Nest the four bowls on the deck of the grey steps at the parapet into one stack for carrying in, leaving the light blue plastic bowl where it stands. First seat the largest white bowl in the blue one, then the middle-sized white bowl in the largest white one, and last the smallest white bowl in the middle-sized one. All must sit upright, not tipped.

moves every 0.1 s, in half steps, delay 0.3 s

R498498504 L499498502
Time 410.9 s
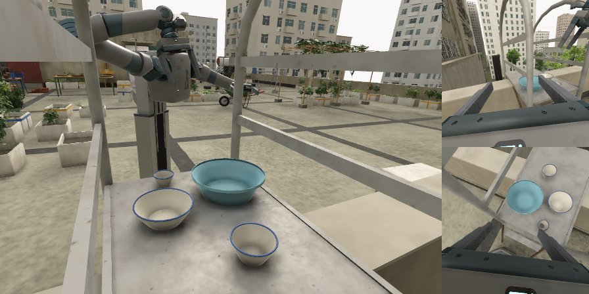C519 R465516503537590478428513432128e365479484 L537533589509507401401492490128e538542739

hold
L498500504
R497498501e499498502 L498504504e500506500
R497496501e498498504 L498508504e500512500
Re498496508 L499512502e501516498
Re498496508 L497516501e501518498
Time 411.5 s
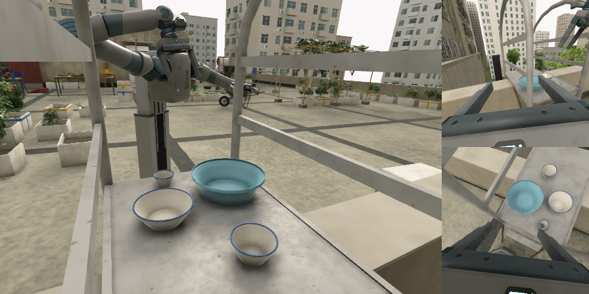C519 R465516503537590478428513432128e365478484 L537533589509507401401492490128e538542739

Re497496510 L499518502e501520498
Re497498510 L498522504e500522500
Re496498511 L498526504e500526500
Re497500514 L498530504e500530500
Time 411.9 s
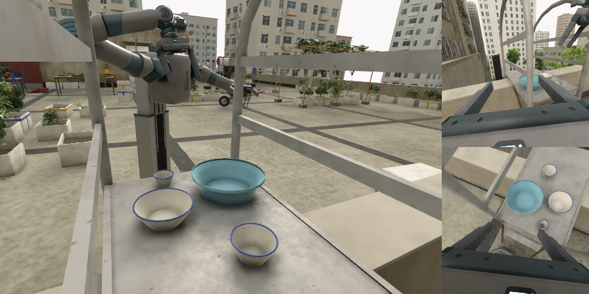C519 R465515503537590478428513432128e365478485 L537536589509507401401492490128e538544739

Re496500516 L499532502e501534498
Re496502516 L499536502e501538498
Re498504517 L499538502e501540498
Re498506517 L497540501e501542498
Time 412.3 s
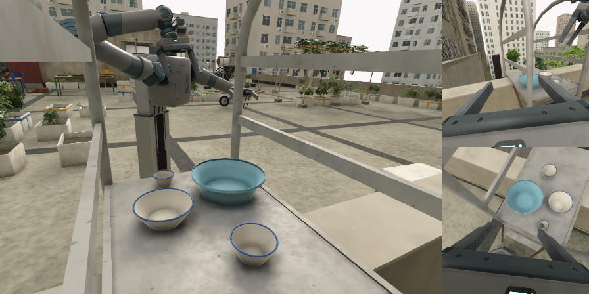C519 R464515503537590478428513432128e364478487 L537541589509507401401492490128e538548739

Re498508520 L497544501e501546498
Re498508520 L498546504e500548500
Re500510521 L498548504e500550500
Re500512521 L498550504e500550500
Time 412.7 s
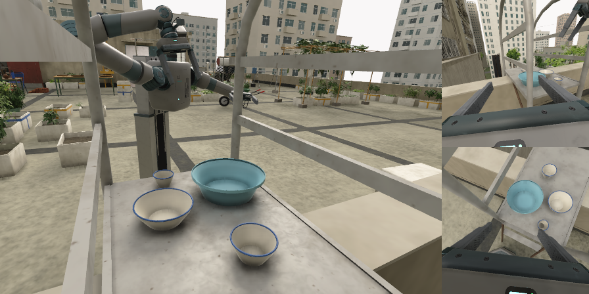C519 R464515503537590478428513432128e363479490 L537547589509507401401492490128e538555739

Re500514521 L499552502e500552500
Re502514522 L499554502e500554500
Re502516522 L499556502e500556500
Re504516523 L499556502e500556500
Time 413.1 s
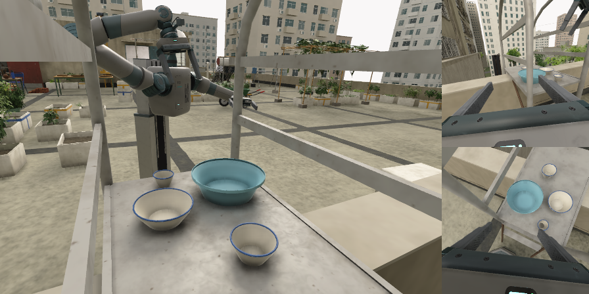C519 R464515503537590478428513432128e363481493 L537556589509507401401492490128e538564739

Re504518523 L499558502e500556500
Re504518523 L499558502e500558500
Re506520522 L497558501e498558499
Re506520522 L497554501e500556500
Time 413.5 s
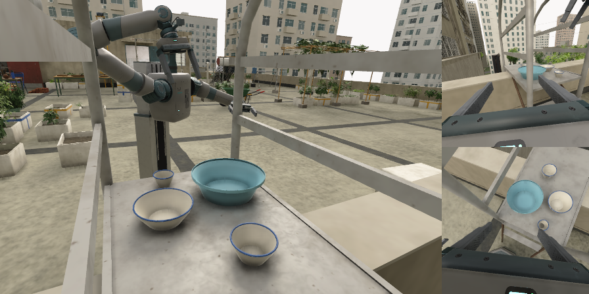C519 R464515503537590478428513432128e363484497 L537566589509507401401492490128e537573739

Re507520520 L499552502e500554500
Re507520520 L499552502e500552500
Re507520520 L498550504e500550500
Re509520521 L498550504e500550500
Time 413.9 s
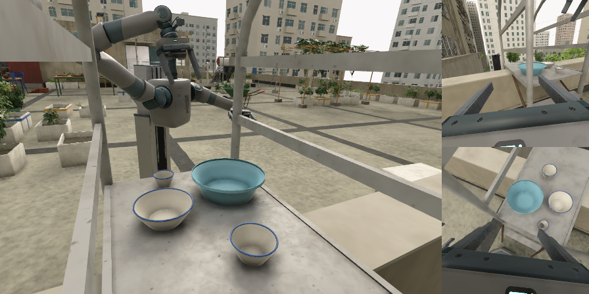C519 R464515503537590478428513432128e363487500 L537576589509507401401492490128e537583739

Re509522521 L499550502e500552500
Re512522520 L499550502e501552498
Re512524520 L499550502e501552498
Re512524520 L497552501e500552500
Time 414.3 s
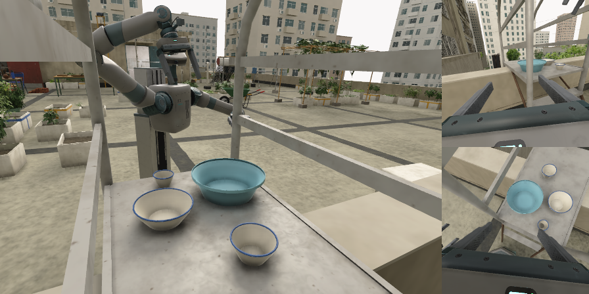C519 R464515503537590478428513432128e364491504 L537585589509507401401492490128e537592740

Re512524520 L497550501e501550498
Re514524521 L499548502e501550498
Re515524522 L499546502e503550499
Re515526522 L499544502e503548499
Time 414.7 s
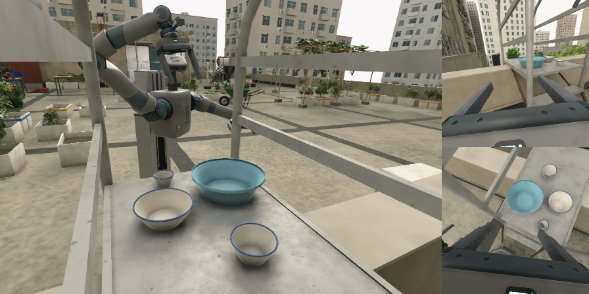C519 R465515503537590478428513432128e365495507 L537594589509507401401492490128e537601739

Re516526520 L499542502e503546499
Re515524519 L499538502e503544499
Re514520517 L497536501e503540499
Re512518516 L497534501e501536498
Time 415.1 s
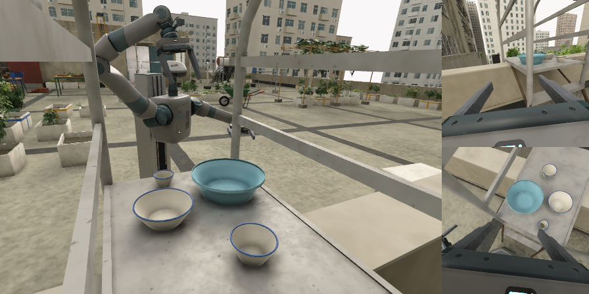C519 R464515503537590478428513432128e368499511 L537602589509507401401492490128e537609739

Re511516513 L497532501e500532500
R499500502e512514511 L499528502e500530500
Re510514510 L499524502e500526500
L499520502e500522500
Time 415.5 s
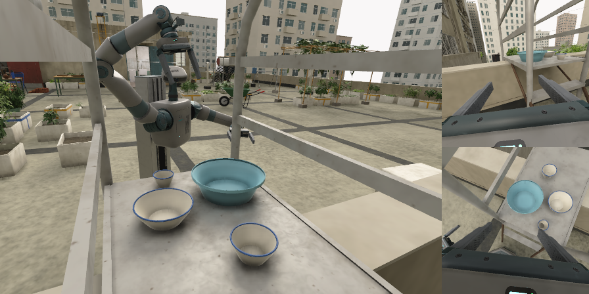C519 R464515503537590478428513432128e370503514 L537608589509507401401492490128e538616739

L499518502e500518500
L499514502e500514500
L499510502
L499506502
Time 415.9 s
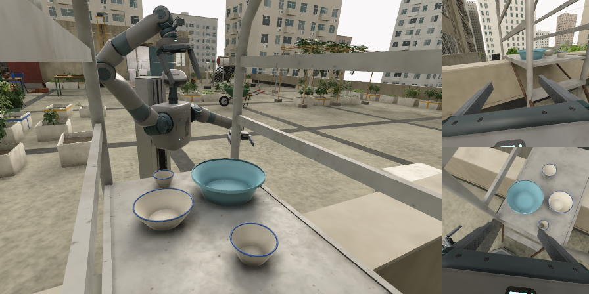C519 R465515503537590478428513432128e371505516 L537612589509507401401492490128e538621739

hold
hold
hold
R495520484506508501500
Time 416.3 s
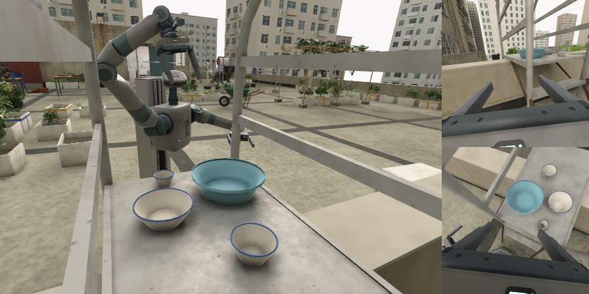C519 R465515503537590478428513432128e372506517 L537614589509507401401492490128e538623739

R491542466512518502500
R490564447517530502500
R491574438519538503500
R490574435518544501500
R491572438516546500500
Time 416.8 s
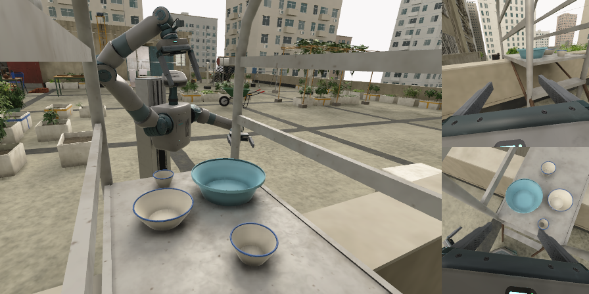C519 R464518501536591479425515436128e372507515 L537614589509507401401492490128e538623740

R492568439513546498500
R493564442511548497460e498524478
R494560444508548498460
R493558446509548496460
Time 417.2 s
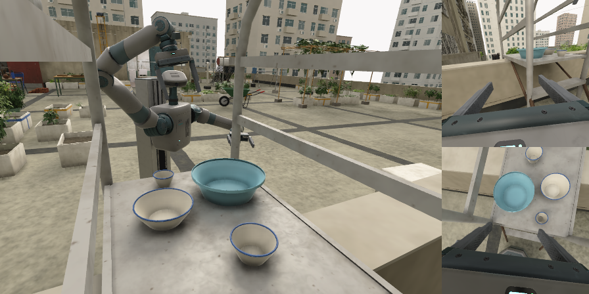C519 R463531490530593481412520457128e370512511 L537614589509507401401492490128e538623740

R492556448506548497460
R494556449505550496460
R494554449503550495477
R494552449503550495500
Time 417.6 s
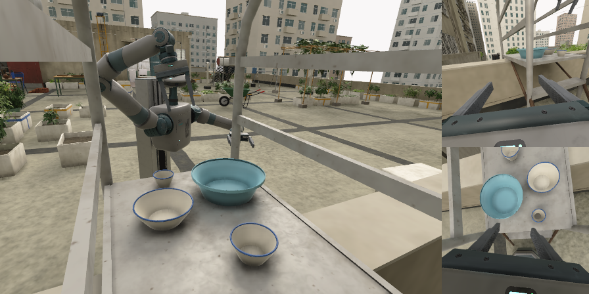C519 R462542480526594479404523484086e370516508 L537614589509507401401492490128e538623739

R493552451501548494500
R493552451501548494500
R493552451498548495500
R493552451498550495500e511502492
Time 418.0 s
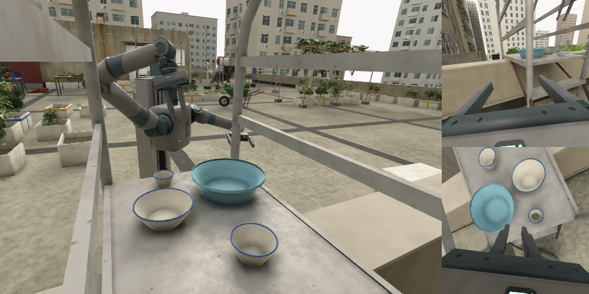C519 R461551471522594475404526513034e369518506 L537614589509507401401492490128e538623739

R494552449497550494500
R494552449497550494500
R492552448496548495500
R490552447496548495500
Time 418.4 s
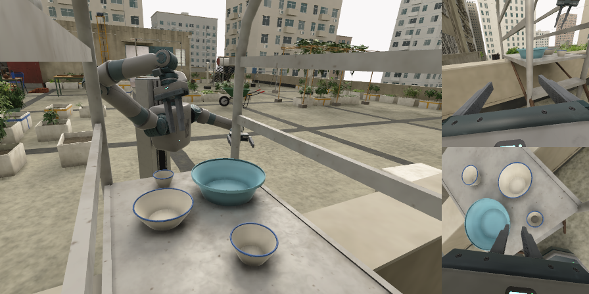C519 R460560462517594470413529540034e369518506 L537614589509507401401492490128e538623739

R490554447493548496500
R489556446491550495500
R488558443491548495500
R487558440489548494500
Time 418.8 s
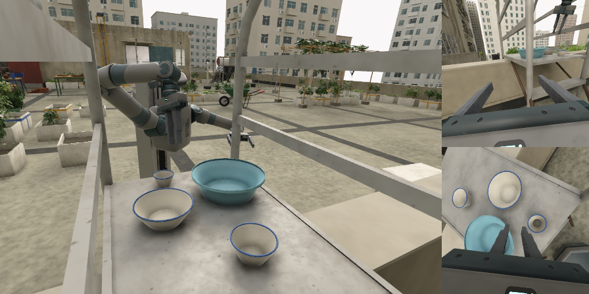C519 R459570453511593464429532562034e372518504 L537614589509507401401492490128e538623739

R485562435489548496500
R486562433486546497500
R484560437485540499500
R486550447487532500500
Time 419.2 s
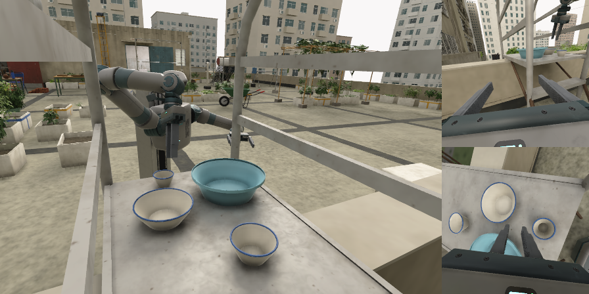C519 R458580443502591458450537578034e377517503 L537614589509507401401492490128e538623739

R490532465490520501500
hold
hold
R499498502498500499500 L499498502
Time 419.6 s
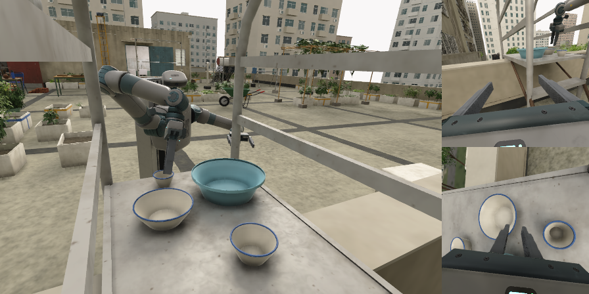C519 R455591432492587452471544585034e385517500 L537614589509507401401492490128e538623739

R498498504
hold
hold
R497514494
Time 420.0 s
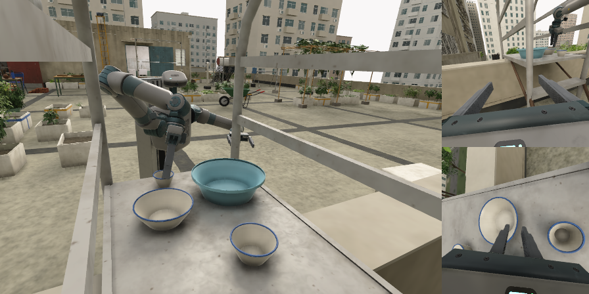C519 R455593429489586450474546585034e387517500 L537614589509507401401492490128e538623739

R495532484
R491548475500502500500
R491554470
R491554470
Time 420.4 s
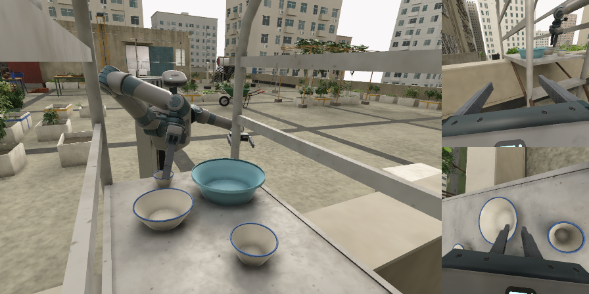C519 R455593429489586450474546585034e387518500 L537614589509507401401492490128e538623739

R492550473
R494540478
R495530484
hold
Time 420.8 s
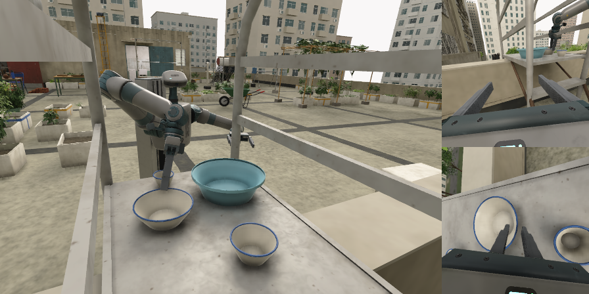C519 R454602424489586450475546585034e388522496 L537614589509507401401492490128e538623739

hold
hold
R499498502500500500466
hold
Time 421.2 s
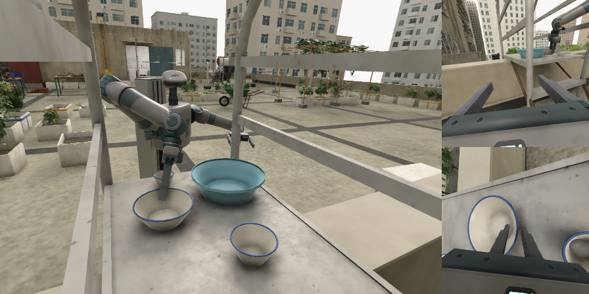C519 R453608421489586450475546585034e388525493 L537614589509507401401492490128e538623739

hold
hold
R499494502
R498476504
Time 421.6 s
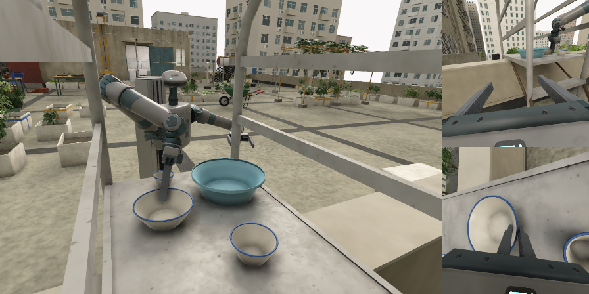C519 R453608421489586450475546585006e389525493 L537614589509507401401492490128e538623739

R500452504501498498500
R510420510498486499500
R522396519498472499500
R537386532498462499500
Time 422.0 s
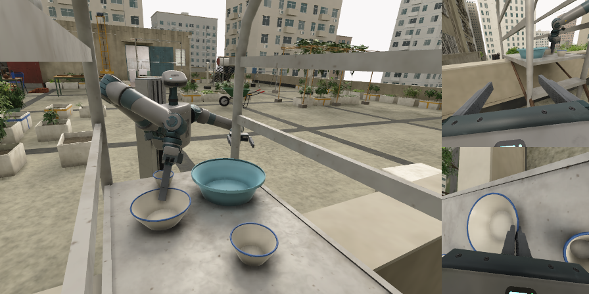C519 R453608421489586451475545585005e389525493 L537614589509507401401492490128e538623739

R551386544498458499500
R564398558498456499500
R576412569497454501500
R588436578498452499500e509488509
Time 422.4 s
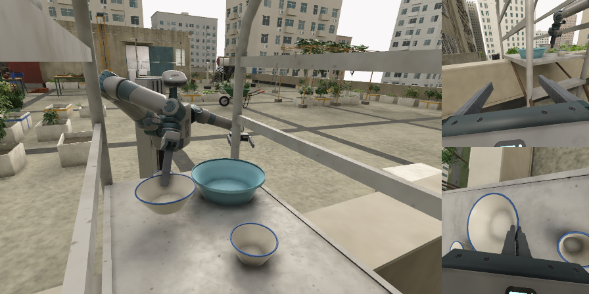C519 R456593423496586450464545582005e385521497 L537614589509507401401492490128e538623739

R594460583498452499500e517494502
R597488585498454499500
R595510584500454500500
R588534580501454498500
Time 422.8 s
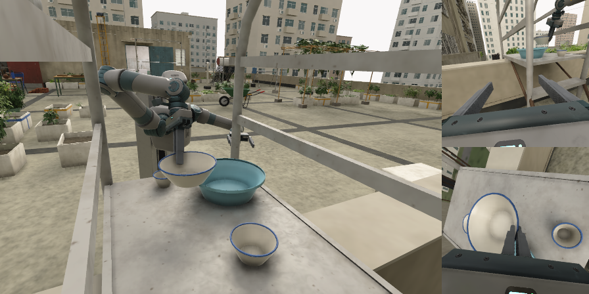C519 R468578434509586450444546569005e384517501 L537614589509507401401492490128e538623739

R577548572501456498500
R561552556501462498500
R545546543501470498500
R527532526
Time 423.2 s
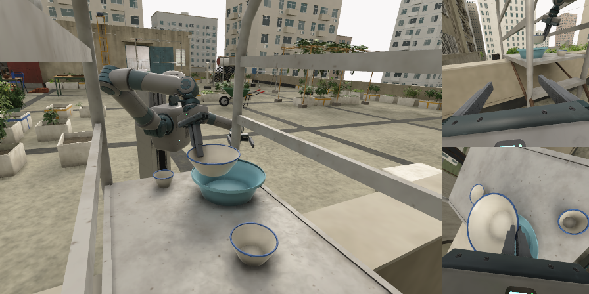C519 R485579447521586454427546551005e388517500 L537614589509507401401492490128e538623739

R511514513499492497500
hold
hold
hold
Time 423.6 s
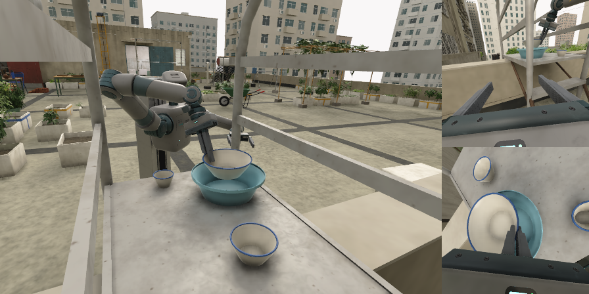C519 R493587455530586459419545537005e390521497 L537614589509507401401492490128e538623739

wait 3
R498494504
hold
hold
R505514507497500501500
R513536509495500504500
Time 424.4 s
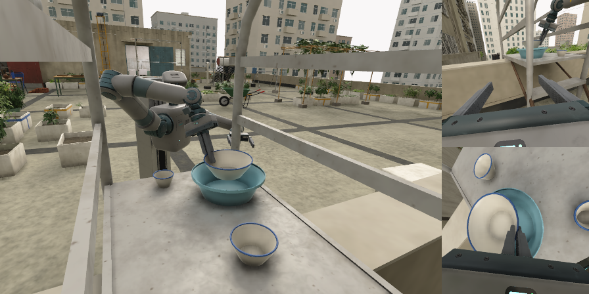C519 R494588455531586459419546536005e389521496 L537614589509507401401492490128e538623739

R513558509
R510568508496498503500
R503568506497498501500
R500564504
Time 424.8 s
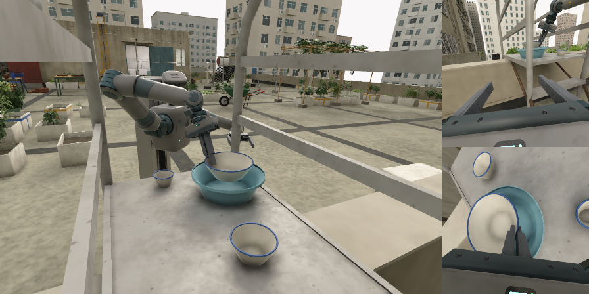C519 R495592456529586458418545536005e391521496 L537614589509507401401492490128e538623739

R499550502
R499536502
R499518502
R498506504500500500510
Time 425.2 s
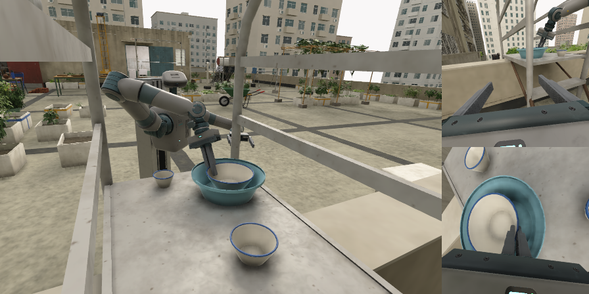C519 R496603457529586457417545534005e395522495 L537614589509507401401492490128e538623739

R498500504
hold
hold
hold
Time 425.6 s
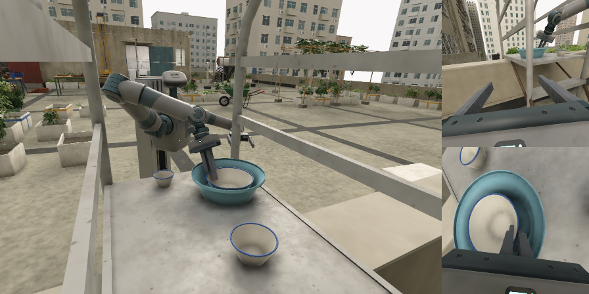C519 R496607457529586457417545534015e396524493 L537614589509507401401492490128e538623739

hold
R491474513
R482450524
R476426532498500499500
R474414527496500500500
R478404495490500501500
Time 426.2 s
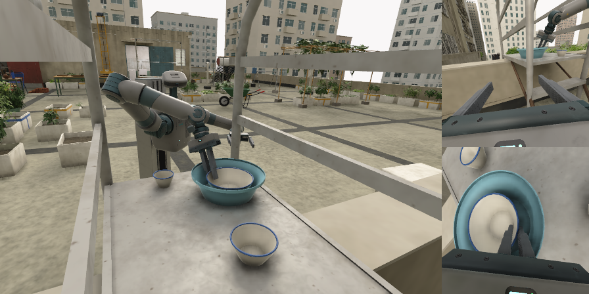C519 R496606458529586457417545534015e395524494 L538614589509507401401492490128e538623739

R486402458486500501517
R498420417483498502500
R509446388483498502500
R518472371484498500500
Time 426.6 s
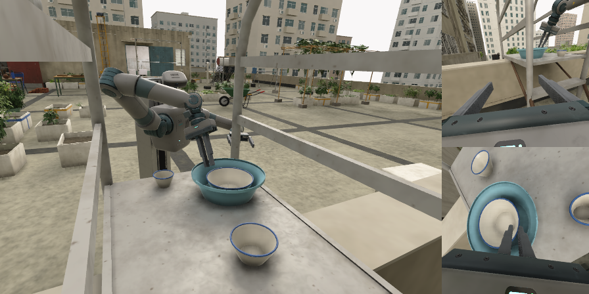C519 R492591460529584454417546533017e389519498 L537614589509507401401492490128e538623739

R524492365486500501500
R527504364487500500500
R529512363487500500500
R528520365485500499500
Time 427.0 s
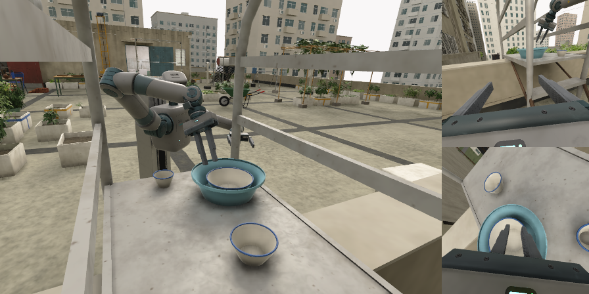C519 R494583441528580448417548528032e391519498 L537614589509507401401492490128e538623739

R528524365484500500500
R530528366484498500500
R529532368482498499500
R528536369480500498500
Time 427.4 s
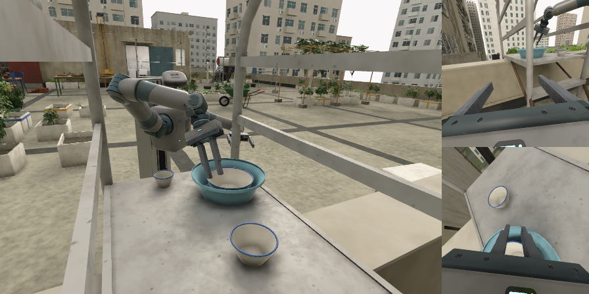C519 R498585418528577442416549524032e400524493 L537614589509507401401492490128e538623739

R528538374479500500500
R525534388479500500500
R519528410480500498500
R513518443485500499500
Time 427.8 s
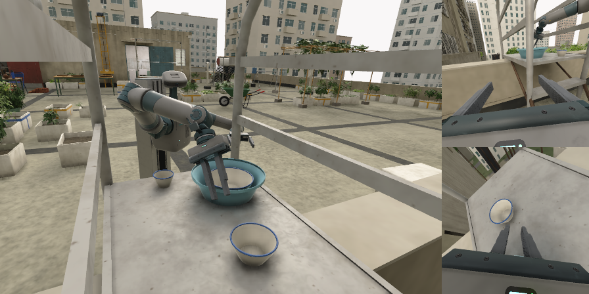C519 R503591396528571436416551520032e413532487 L537614589509507401401492490128e538623739

R505506473
hold
hold
hold
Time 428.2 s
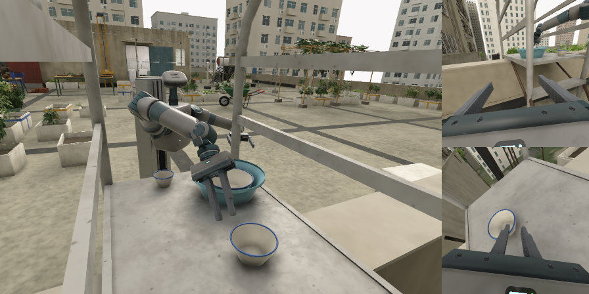C519 R507596381528565430416552515032e423540484 L537614589509507401401492490128e538623739

hold
R506510489500498500500
R512522477
R517534464
R520538459
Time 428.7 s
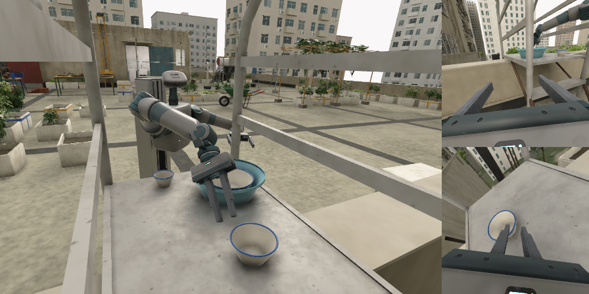C519 R507596381528564429416552514032e424540484 L537614589509507401401492490128e538623739

R520536459
R517534461
R513526468
R508520477
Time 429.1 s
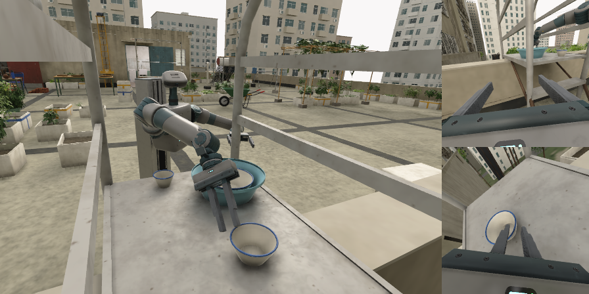C519 R510601376528565429416552514032e430546483 L537614589509507401401492490128e538623739

R504510489
hold
hold
R499496502501500498468
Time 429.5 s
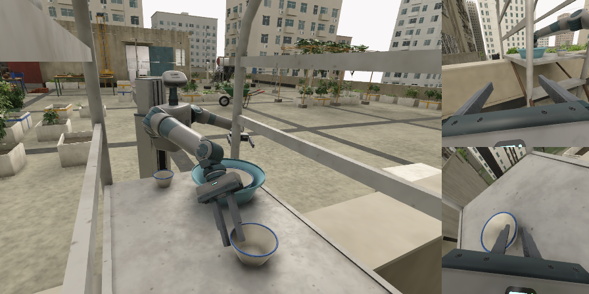C519 R512607369528565429416552514032e438555482 L537614589509507401401492490128e538623739

hold
hold
R498496504
R498490504
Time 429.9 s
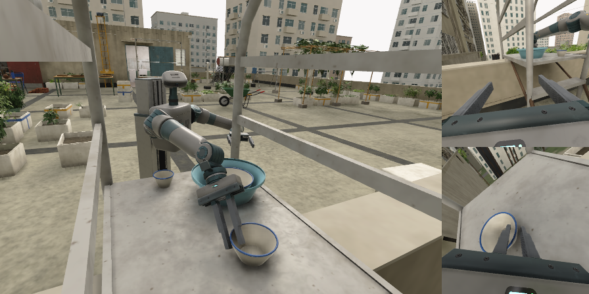C519 R513608369529565429416552514013e439556482 L537614589509507401401492490128e538623739

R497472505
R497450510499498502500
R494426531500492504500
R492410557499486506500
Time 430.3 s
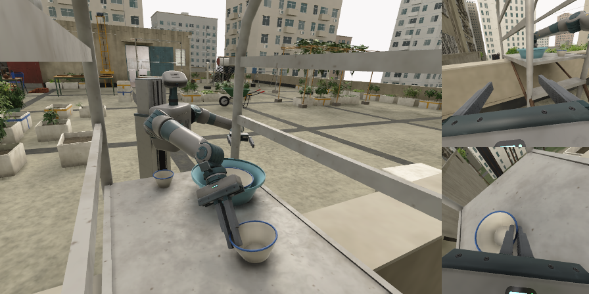C519 R513608368529565430416552514010e439557482 L537614589509507401401492490128e538623739

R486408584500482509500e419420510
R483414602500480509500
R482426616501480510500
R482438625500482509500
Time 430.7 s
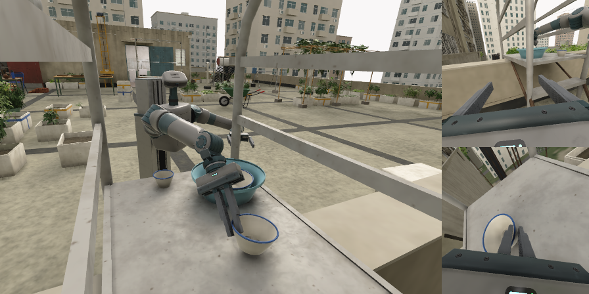C519 R512598372530565431414551511016e435550483 L537614589509507401401492490128e538623739

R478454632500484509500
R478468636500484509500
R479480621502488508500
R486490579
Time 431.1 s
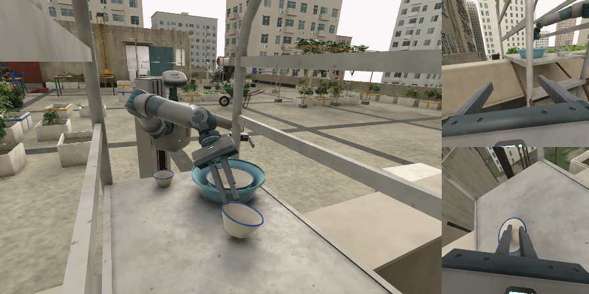C519 R510585390534567434411546501012e418536485 L537614589509507401401492490128e538623740

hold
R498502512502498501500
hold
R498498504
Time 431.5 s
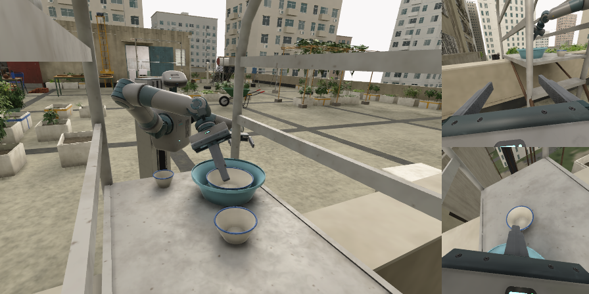C519 R506581409536568436410542494000e405528489 L537614589509507401401492490128e538623739

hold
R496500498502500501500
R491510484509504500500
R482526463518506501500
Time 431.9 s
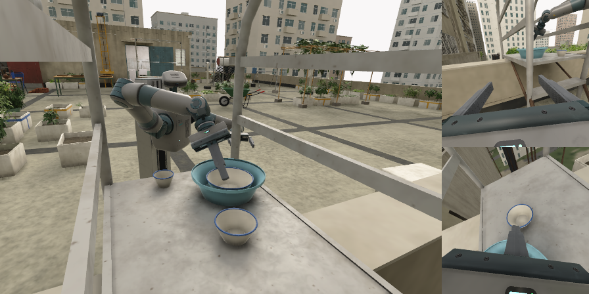C519 R506581411536569437409542493000e405528490 L537614589509507401401492490128e538623739

R472542439529510502500
R466552424535510503532
R459548430534510505500
R456536446528506504500
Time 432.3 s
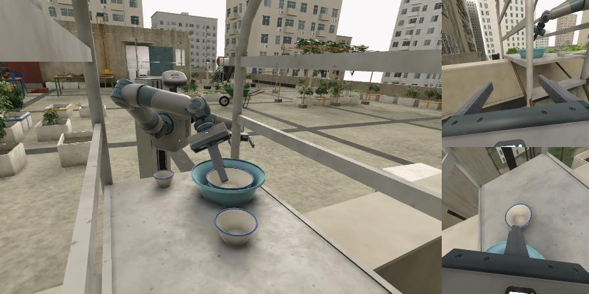C519 R505583408535571439409542497000e406530488 L537614589509507401401492490128e538623739

R466518470517504502500
hold
hold
hold
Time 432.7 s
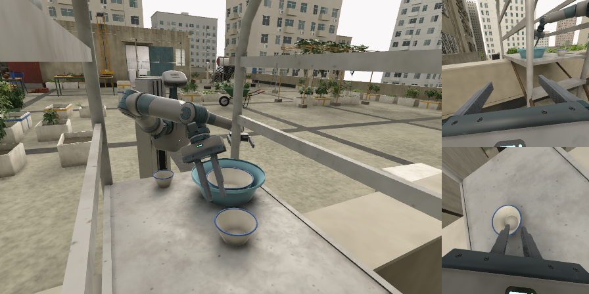C519 R499592396530583453408539510032e414539484 L538614589509507401401492490128e538623739

hold
hold
hold
R503512495
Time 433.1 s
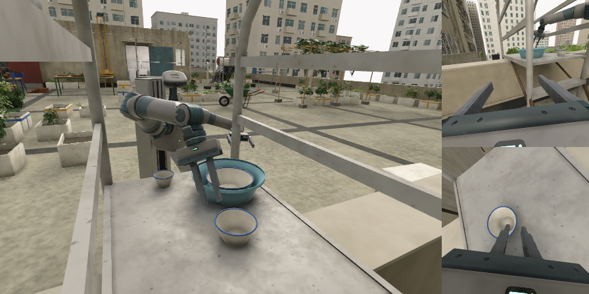C519 R497593394529585456408538512032e415540483 L537614589509507401401492490128e538623739

R509528487
R514546478
R519554474
R517552473498502499500
R515546476
R512536482
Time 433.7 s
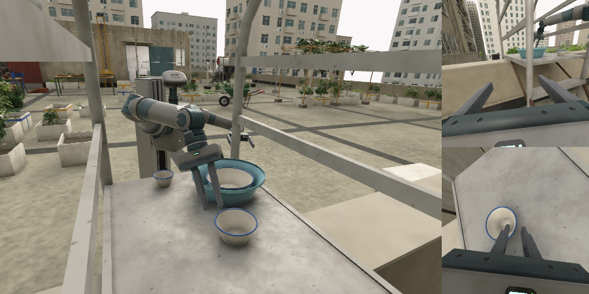C519 R498597392529585456408538512032e418542482 L537614589509507401401492490128e538623739

R509526487
R506514494
hold
hold
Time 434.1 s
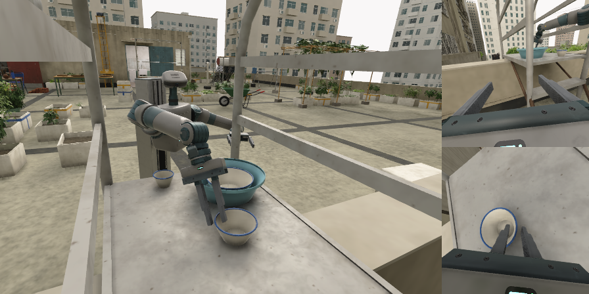C519 R501606388529584455408538512032e424548481 L537614589509507401401492490128e538623739

R499496502500498500468
hold
hold
hold
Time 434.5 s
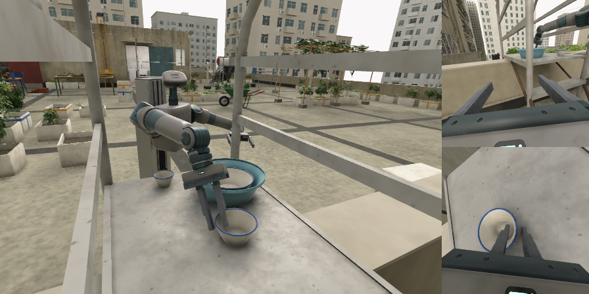C519 R502608386529584455408538512032e425549481 L537614589509507401401492490128e538623739

R498490504
R500470504
R498446508
R499416522
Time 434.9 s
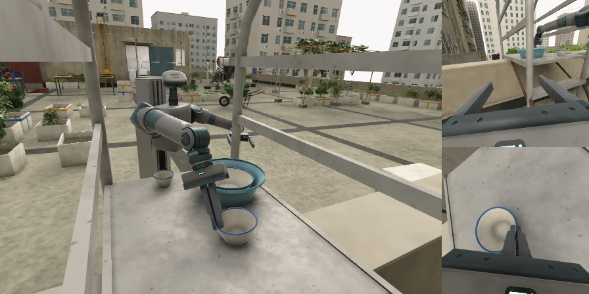C519 R502608386529585455408538512005e426550481 L537614589509507401401492490128e538623739

R498396542e481456517
R497390569498498499500e457440520
R494396590
R494416611501496498500
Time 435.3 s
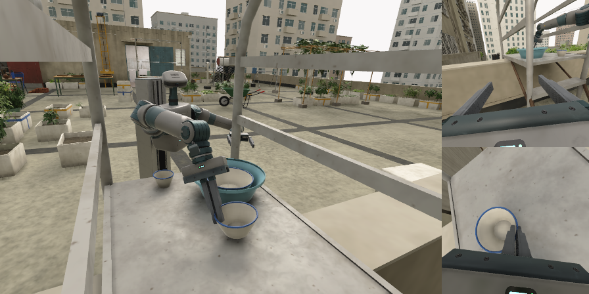C519 R502601387529584455408538512005e426547482 L537614589509507401401492490128e538623740

R493436626
R493462638502496501500
R493482642
R492502644502496501500e436468522
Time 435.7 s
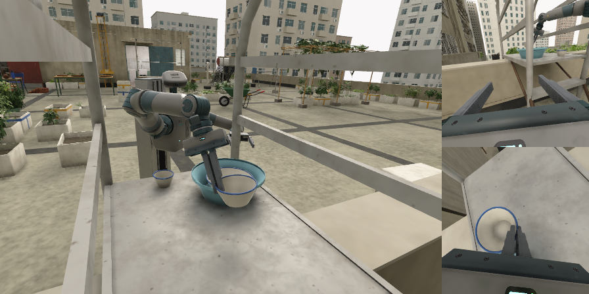C519 R502584400530584455408539510005e416535486 L537614589509507401401492490128e538623740

R492518644e444476519
R494534640e453482515
R494542631502498501500
R496544612502498501500
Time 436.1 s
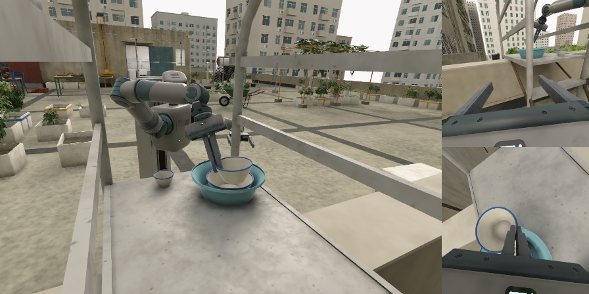C519 R501580423531584455408539509005e403527490 L537614589509507401401492490128e538623739

R498540588
R497528555
hold
hold
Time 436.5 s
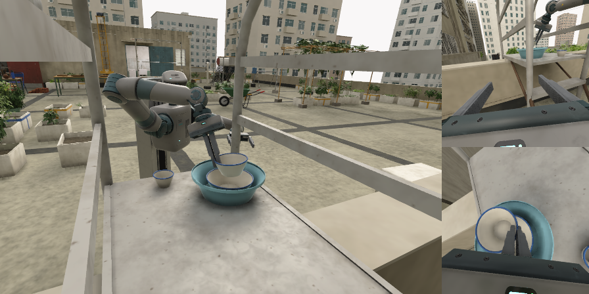C519 R500586445532584456408539508005e396524493 L537614589509507401401492490128e538623739

hold
hold
hold
R502510496500500504500
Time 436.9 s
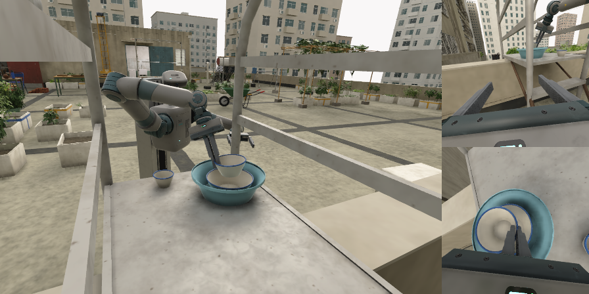C519 R500590451531584457408538508005e395523494 L537614589509507401401492490128e538623739

R503524490500500512500
R503542490501500514500
R502556492502500513500
R500558496501500507500
R498554499500500504500
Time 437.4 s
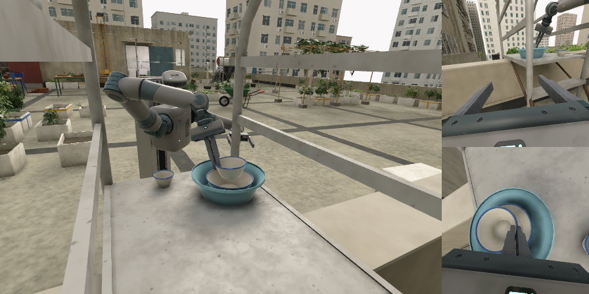C519 R500593450528586457406534508005e397523494 L537614589509507401401492490128e538623739

R497542501
R499530502
R497516501
R497506501500500500510
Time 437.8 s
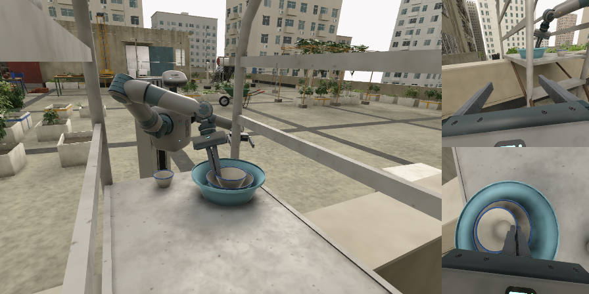C519 R500603449524587457405530508005e402524492 L537614589509507401401492490128e538623739

R499500502500500500508
hold
R499498502
hold
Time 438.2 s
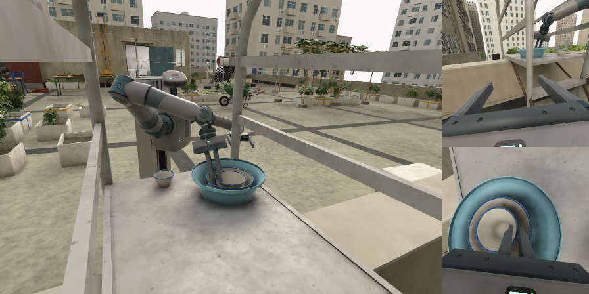C519 R500606449523587457405529508015e403525492 L537614589509507401401492490128e538623739

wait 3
R492474514
R484448525
R472424539
R459416546
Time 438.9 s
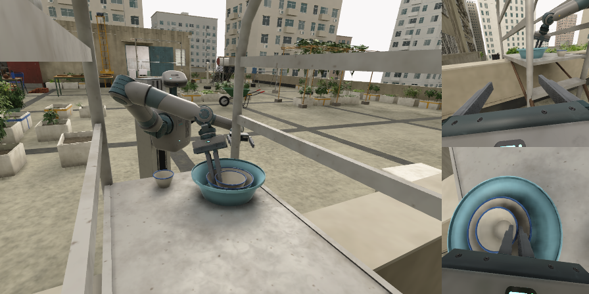C519 R500606449523587457405529508013e403525492 L537614589509507401401492490128e538623739

R438412551500502500500
R419414552500504500516
R399426547500506500500
R384444541501508503500e395506525
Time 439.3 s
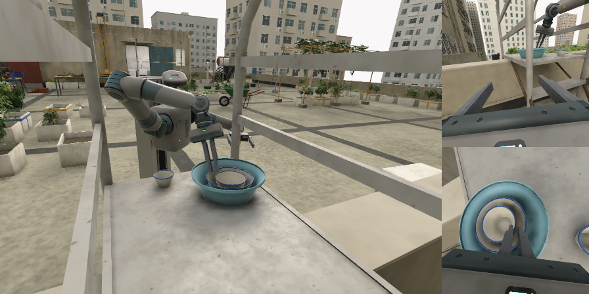C519 R496594455524587457405530508013e397521495 L537614589509507401401492490128e538623739

R371472532501510503500
R364496524501510503500
R362518515501512503500
R362532511501512503500
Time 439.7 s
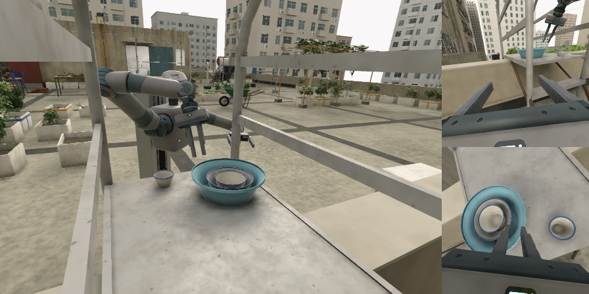C519 R479583463523587456405530511029e381519500 L537614589509507401401492490128e538623739

R364542510501512503500
R370546509501512503500
R384542512501512503500
R405534512498510504500
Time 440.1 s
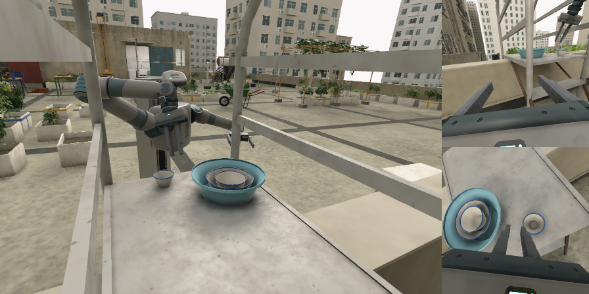C519 R456585465520587455406530517029e361527503 L537614589509507401401492490128e538623739

R437522511
R467510507501504503500
hold
R497500501
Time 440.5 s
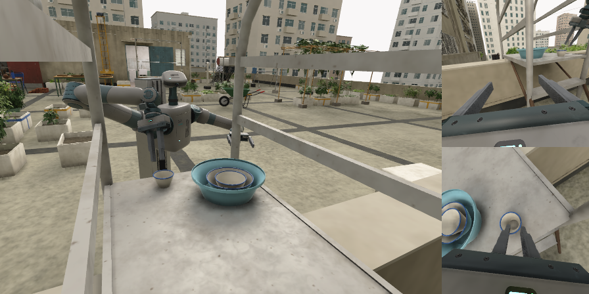C519 R438592467517587454407529522029e344535510 L537614589509507401401492490128e538623739

hold
hold
R503512495
R505530487
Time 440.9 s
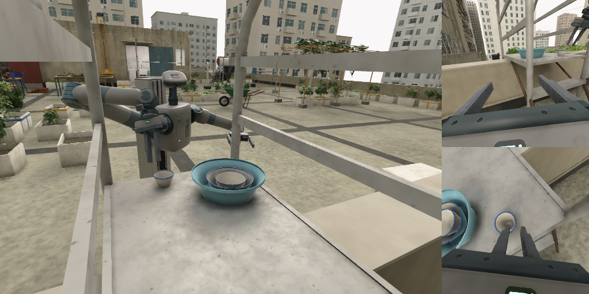C519 R435593467515588454407528523029e341535512 L537614589509507401401492490128e538623739

R509546480
R509552475498502499500
R509550475
R506544476
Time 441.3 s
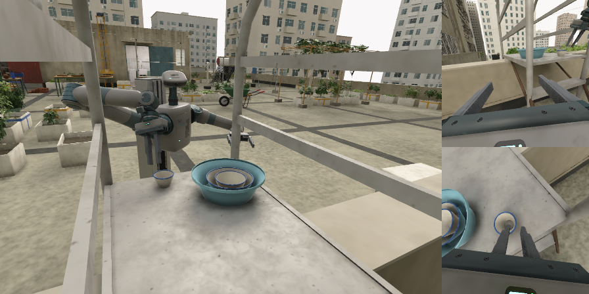C519 R436596466515588454407528523029e342536511 L537614589509507401401492490128e538623739

R505536482
R503526486
hold
hold
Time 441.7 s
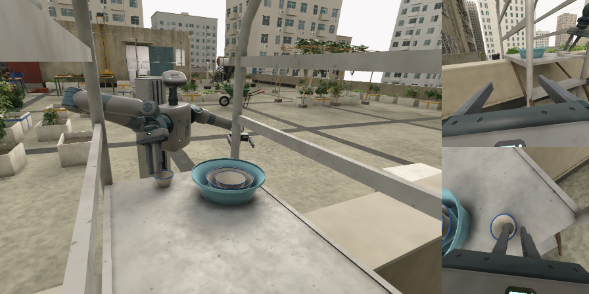C519 R438605461515587454407529524029e344539507 L537614589509507401401492490128e538623739

R499500502
R499498502499500502471
hold
hold
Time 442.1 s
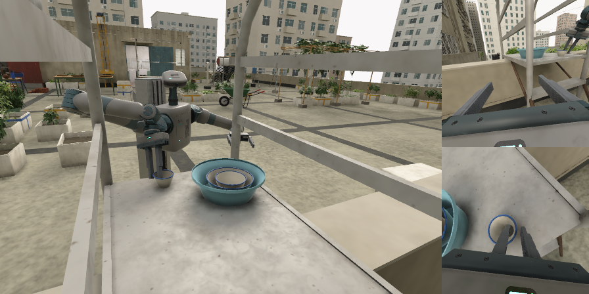C519 R438608460515587454407529524029e344541505 L537614589509507401401492490128e538623739

hold
R499496502
R499478502
R501456503500498500500
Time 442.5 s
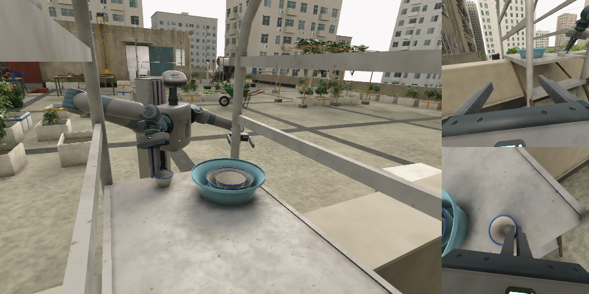C519 R438608460514587453407528524007e345541505 L537614589509507401401492490128e538623739

R511426501e507476508
R526410498501496498500e520472502
R552404492500490500500e544470486
R576410487500486500500e564470471
R597424485498484499500
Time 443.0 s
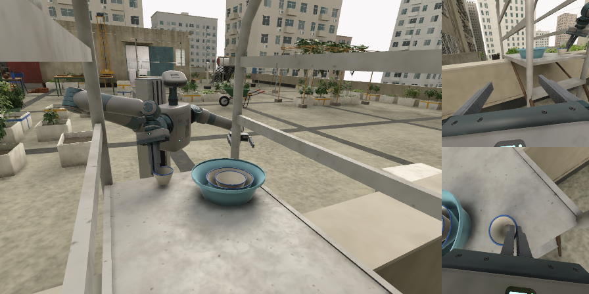C519 R438602460515587453407528524007e345539506 L537614589509507401401492490128e538623739

R610438483499482497500
R618454480499482497500
R623466479499480497500
R626478478499480497500
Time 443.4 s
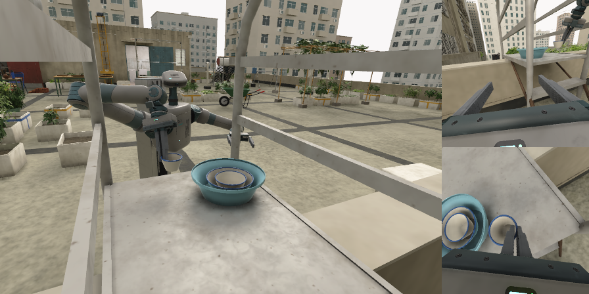C519 R450587457517588455405527518007e355533502 L537614589509507401401492490128e538623739

R628490479499480497500
R628502479499480497500
R627512481496480498500
R621526479497480496500
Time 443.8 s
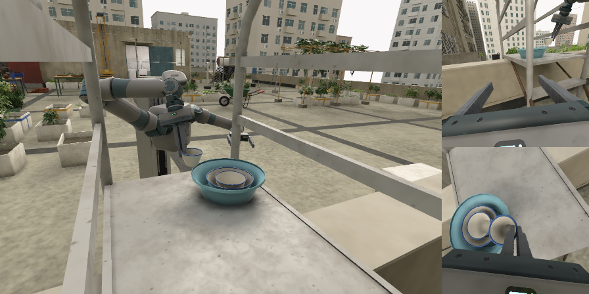C519 R470581454522588457404527508007e372528497 L537614589509507401401492490128e538623739

R611534481497482496500
R591540484499486497500
R568536489499490497500
R540524494
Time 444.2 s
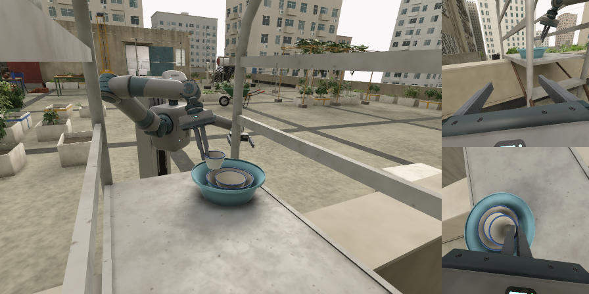C519 R491583450526588460404527497007e390524494 L537614589509507401401492490128e538623739

R517510498498496499500
hold
hold
hold
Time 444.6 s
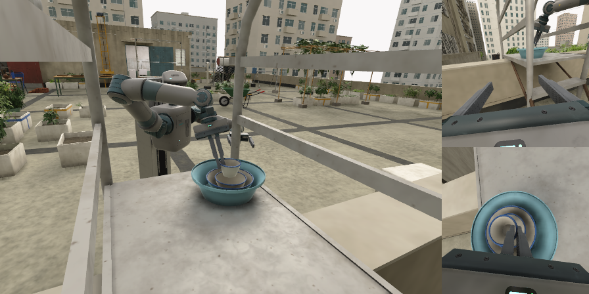C519 R505590448529588462404528490007e401525492 L538614589509507401401492490128e538623739

R501520503501500498500
R504544502504500497500
R502564501
R502566501
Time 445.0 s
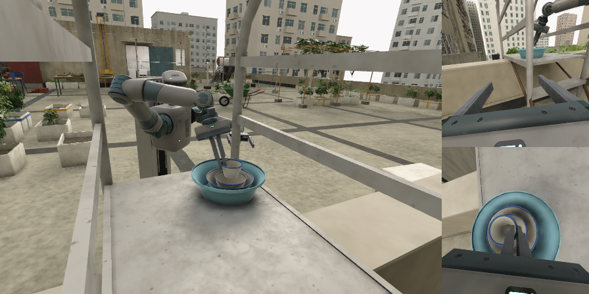C519 R505590447530587462405528489007e402525492 L537614589509507401401492490128e538623739

R499556502501500498500
R498542504
R498522504
hold
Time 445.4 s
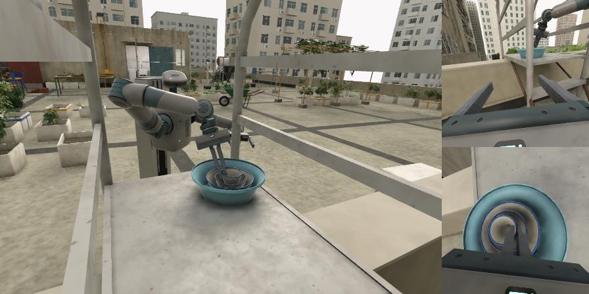C519 R506600447531588463405529490007e402528490 L537614589509507401401492490128e538623739

hold
hold
R499498502500500500510
R499498502500500500506
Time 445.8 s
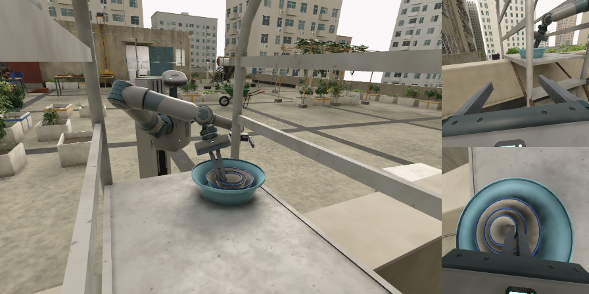C519 R506605447531588463405530490007e402530488 L537614589509507401401492490128e538623739

hold
hold
R495488504
R489472512
R481450522
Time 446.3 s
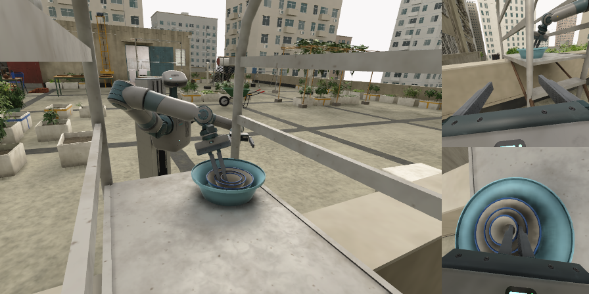C519 R506605447531588463405530490013e402530488 L537614589509507401401492490128e538623739

R475432529e472484514
R471416537502500496500
R467404544504498493500
R465396547505496491500
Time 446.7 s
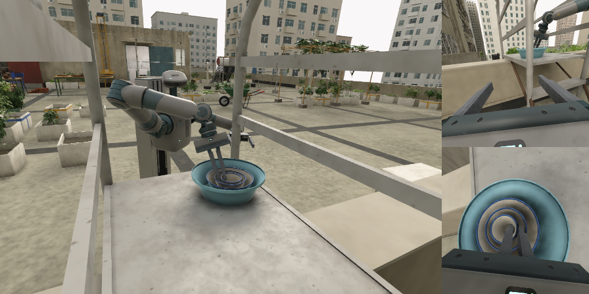C519 R505601449531588463405530490013e400529489 L537614589509507401401492490128e538623739

R465394547506496489500
R470406543506496489540
R475422537505496491540
R481444526503498495540
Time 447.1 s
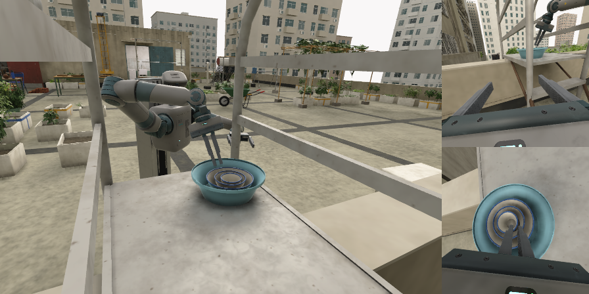C519 R500586455535587465406533489013e392526492 L537614589509507401401492490128e538623739

R489468517501500498540
R494486506500500500540
R498494504500500500536
hold
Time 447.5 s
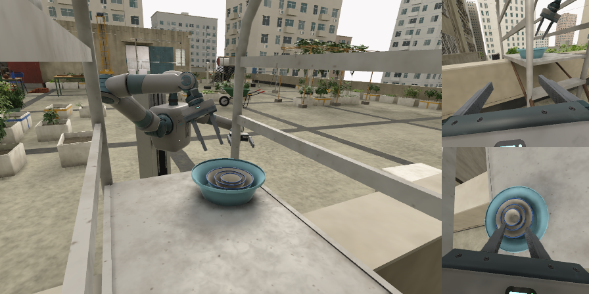C519 R495573461540586468408539488064e384525495 L537614589509507401401492490128e538623739

hold
R499498502
hold
hold
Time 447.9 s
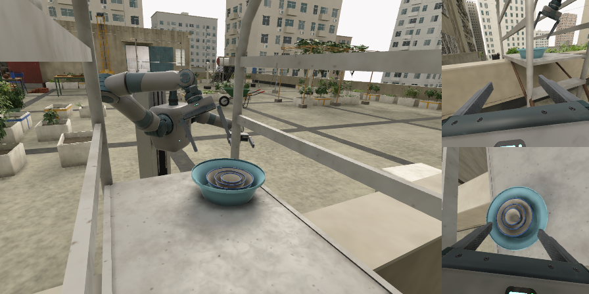C519 R495571462540586468409539488128e384525495 L537614589509507401401492490128e538623739

hold
hold
hold
hold
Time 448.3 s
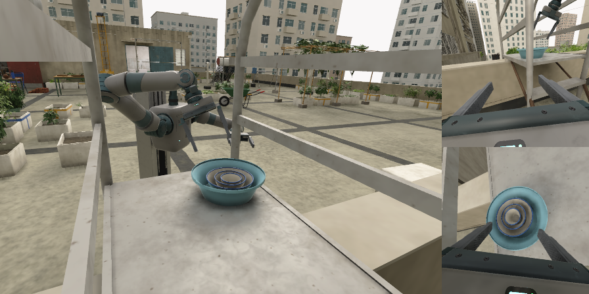C519 R495571462540586468409539488128e384525495 L537614589509507401401492490128e538623739

hold
hold
hold
hold
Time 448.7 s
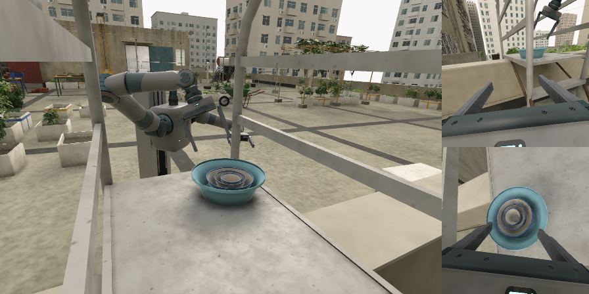C519 R495571462540586468409539488128e384525495 L537614589509507401401492490128e538623739

done
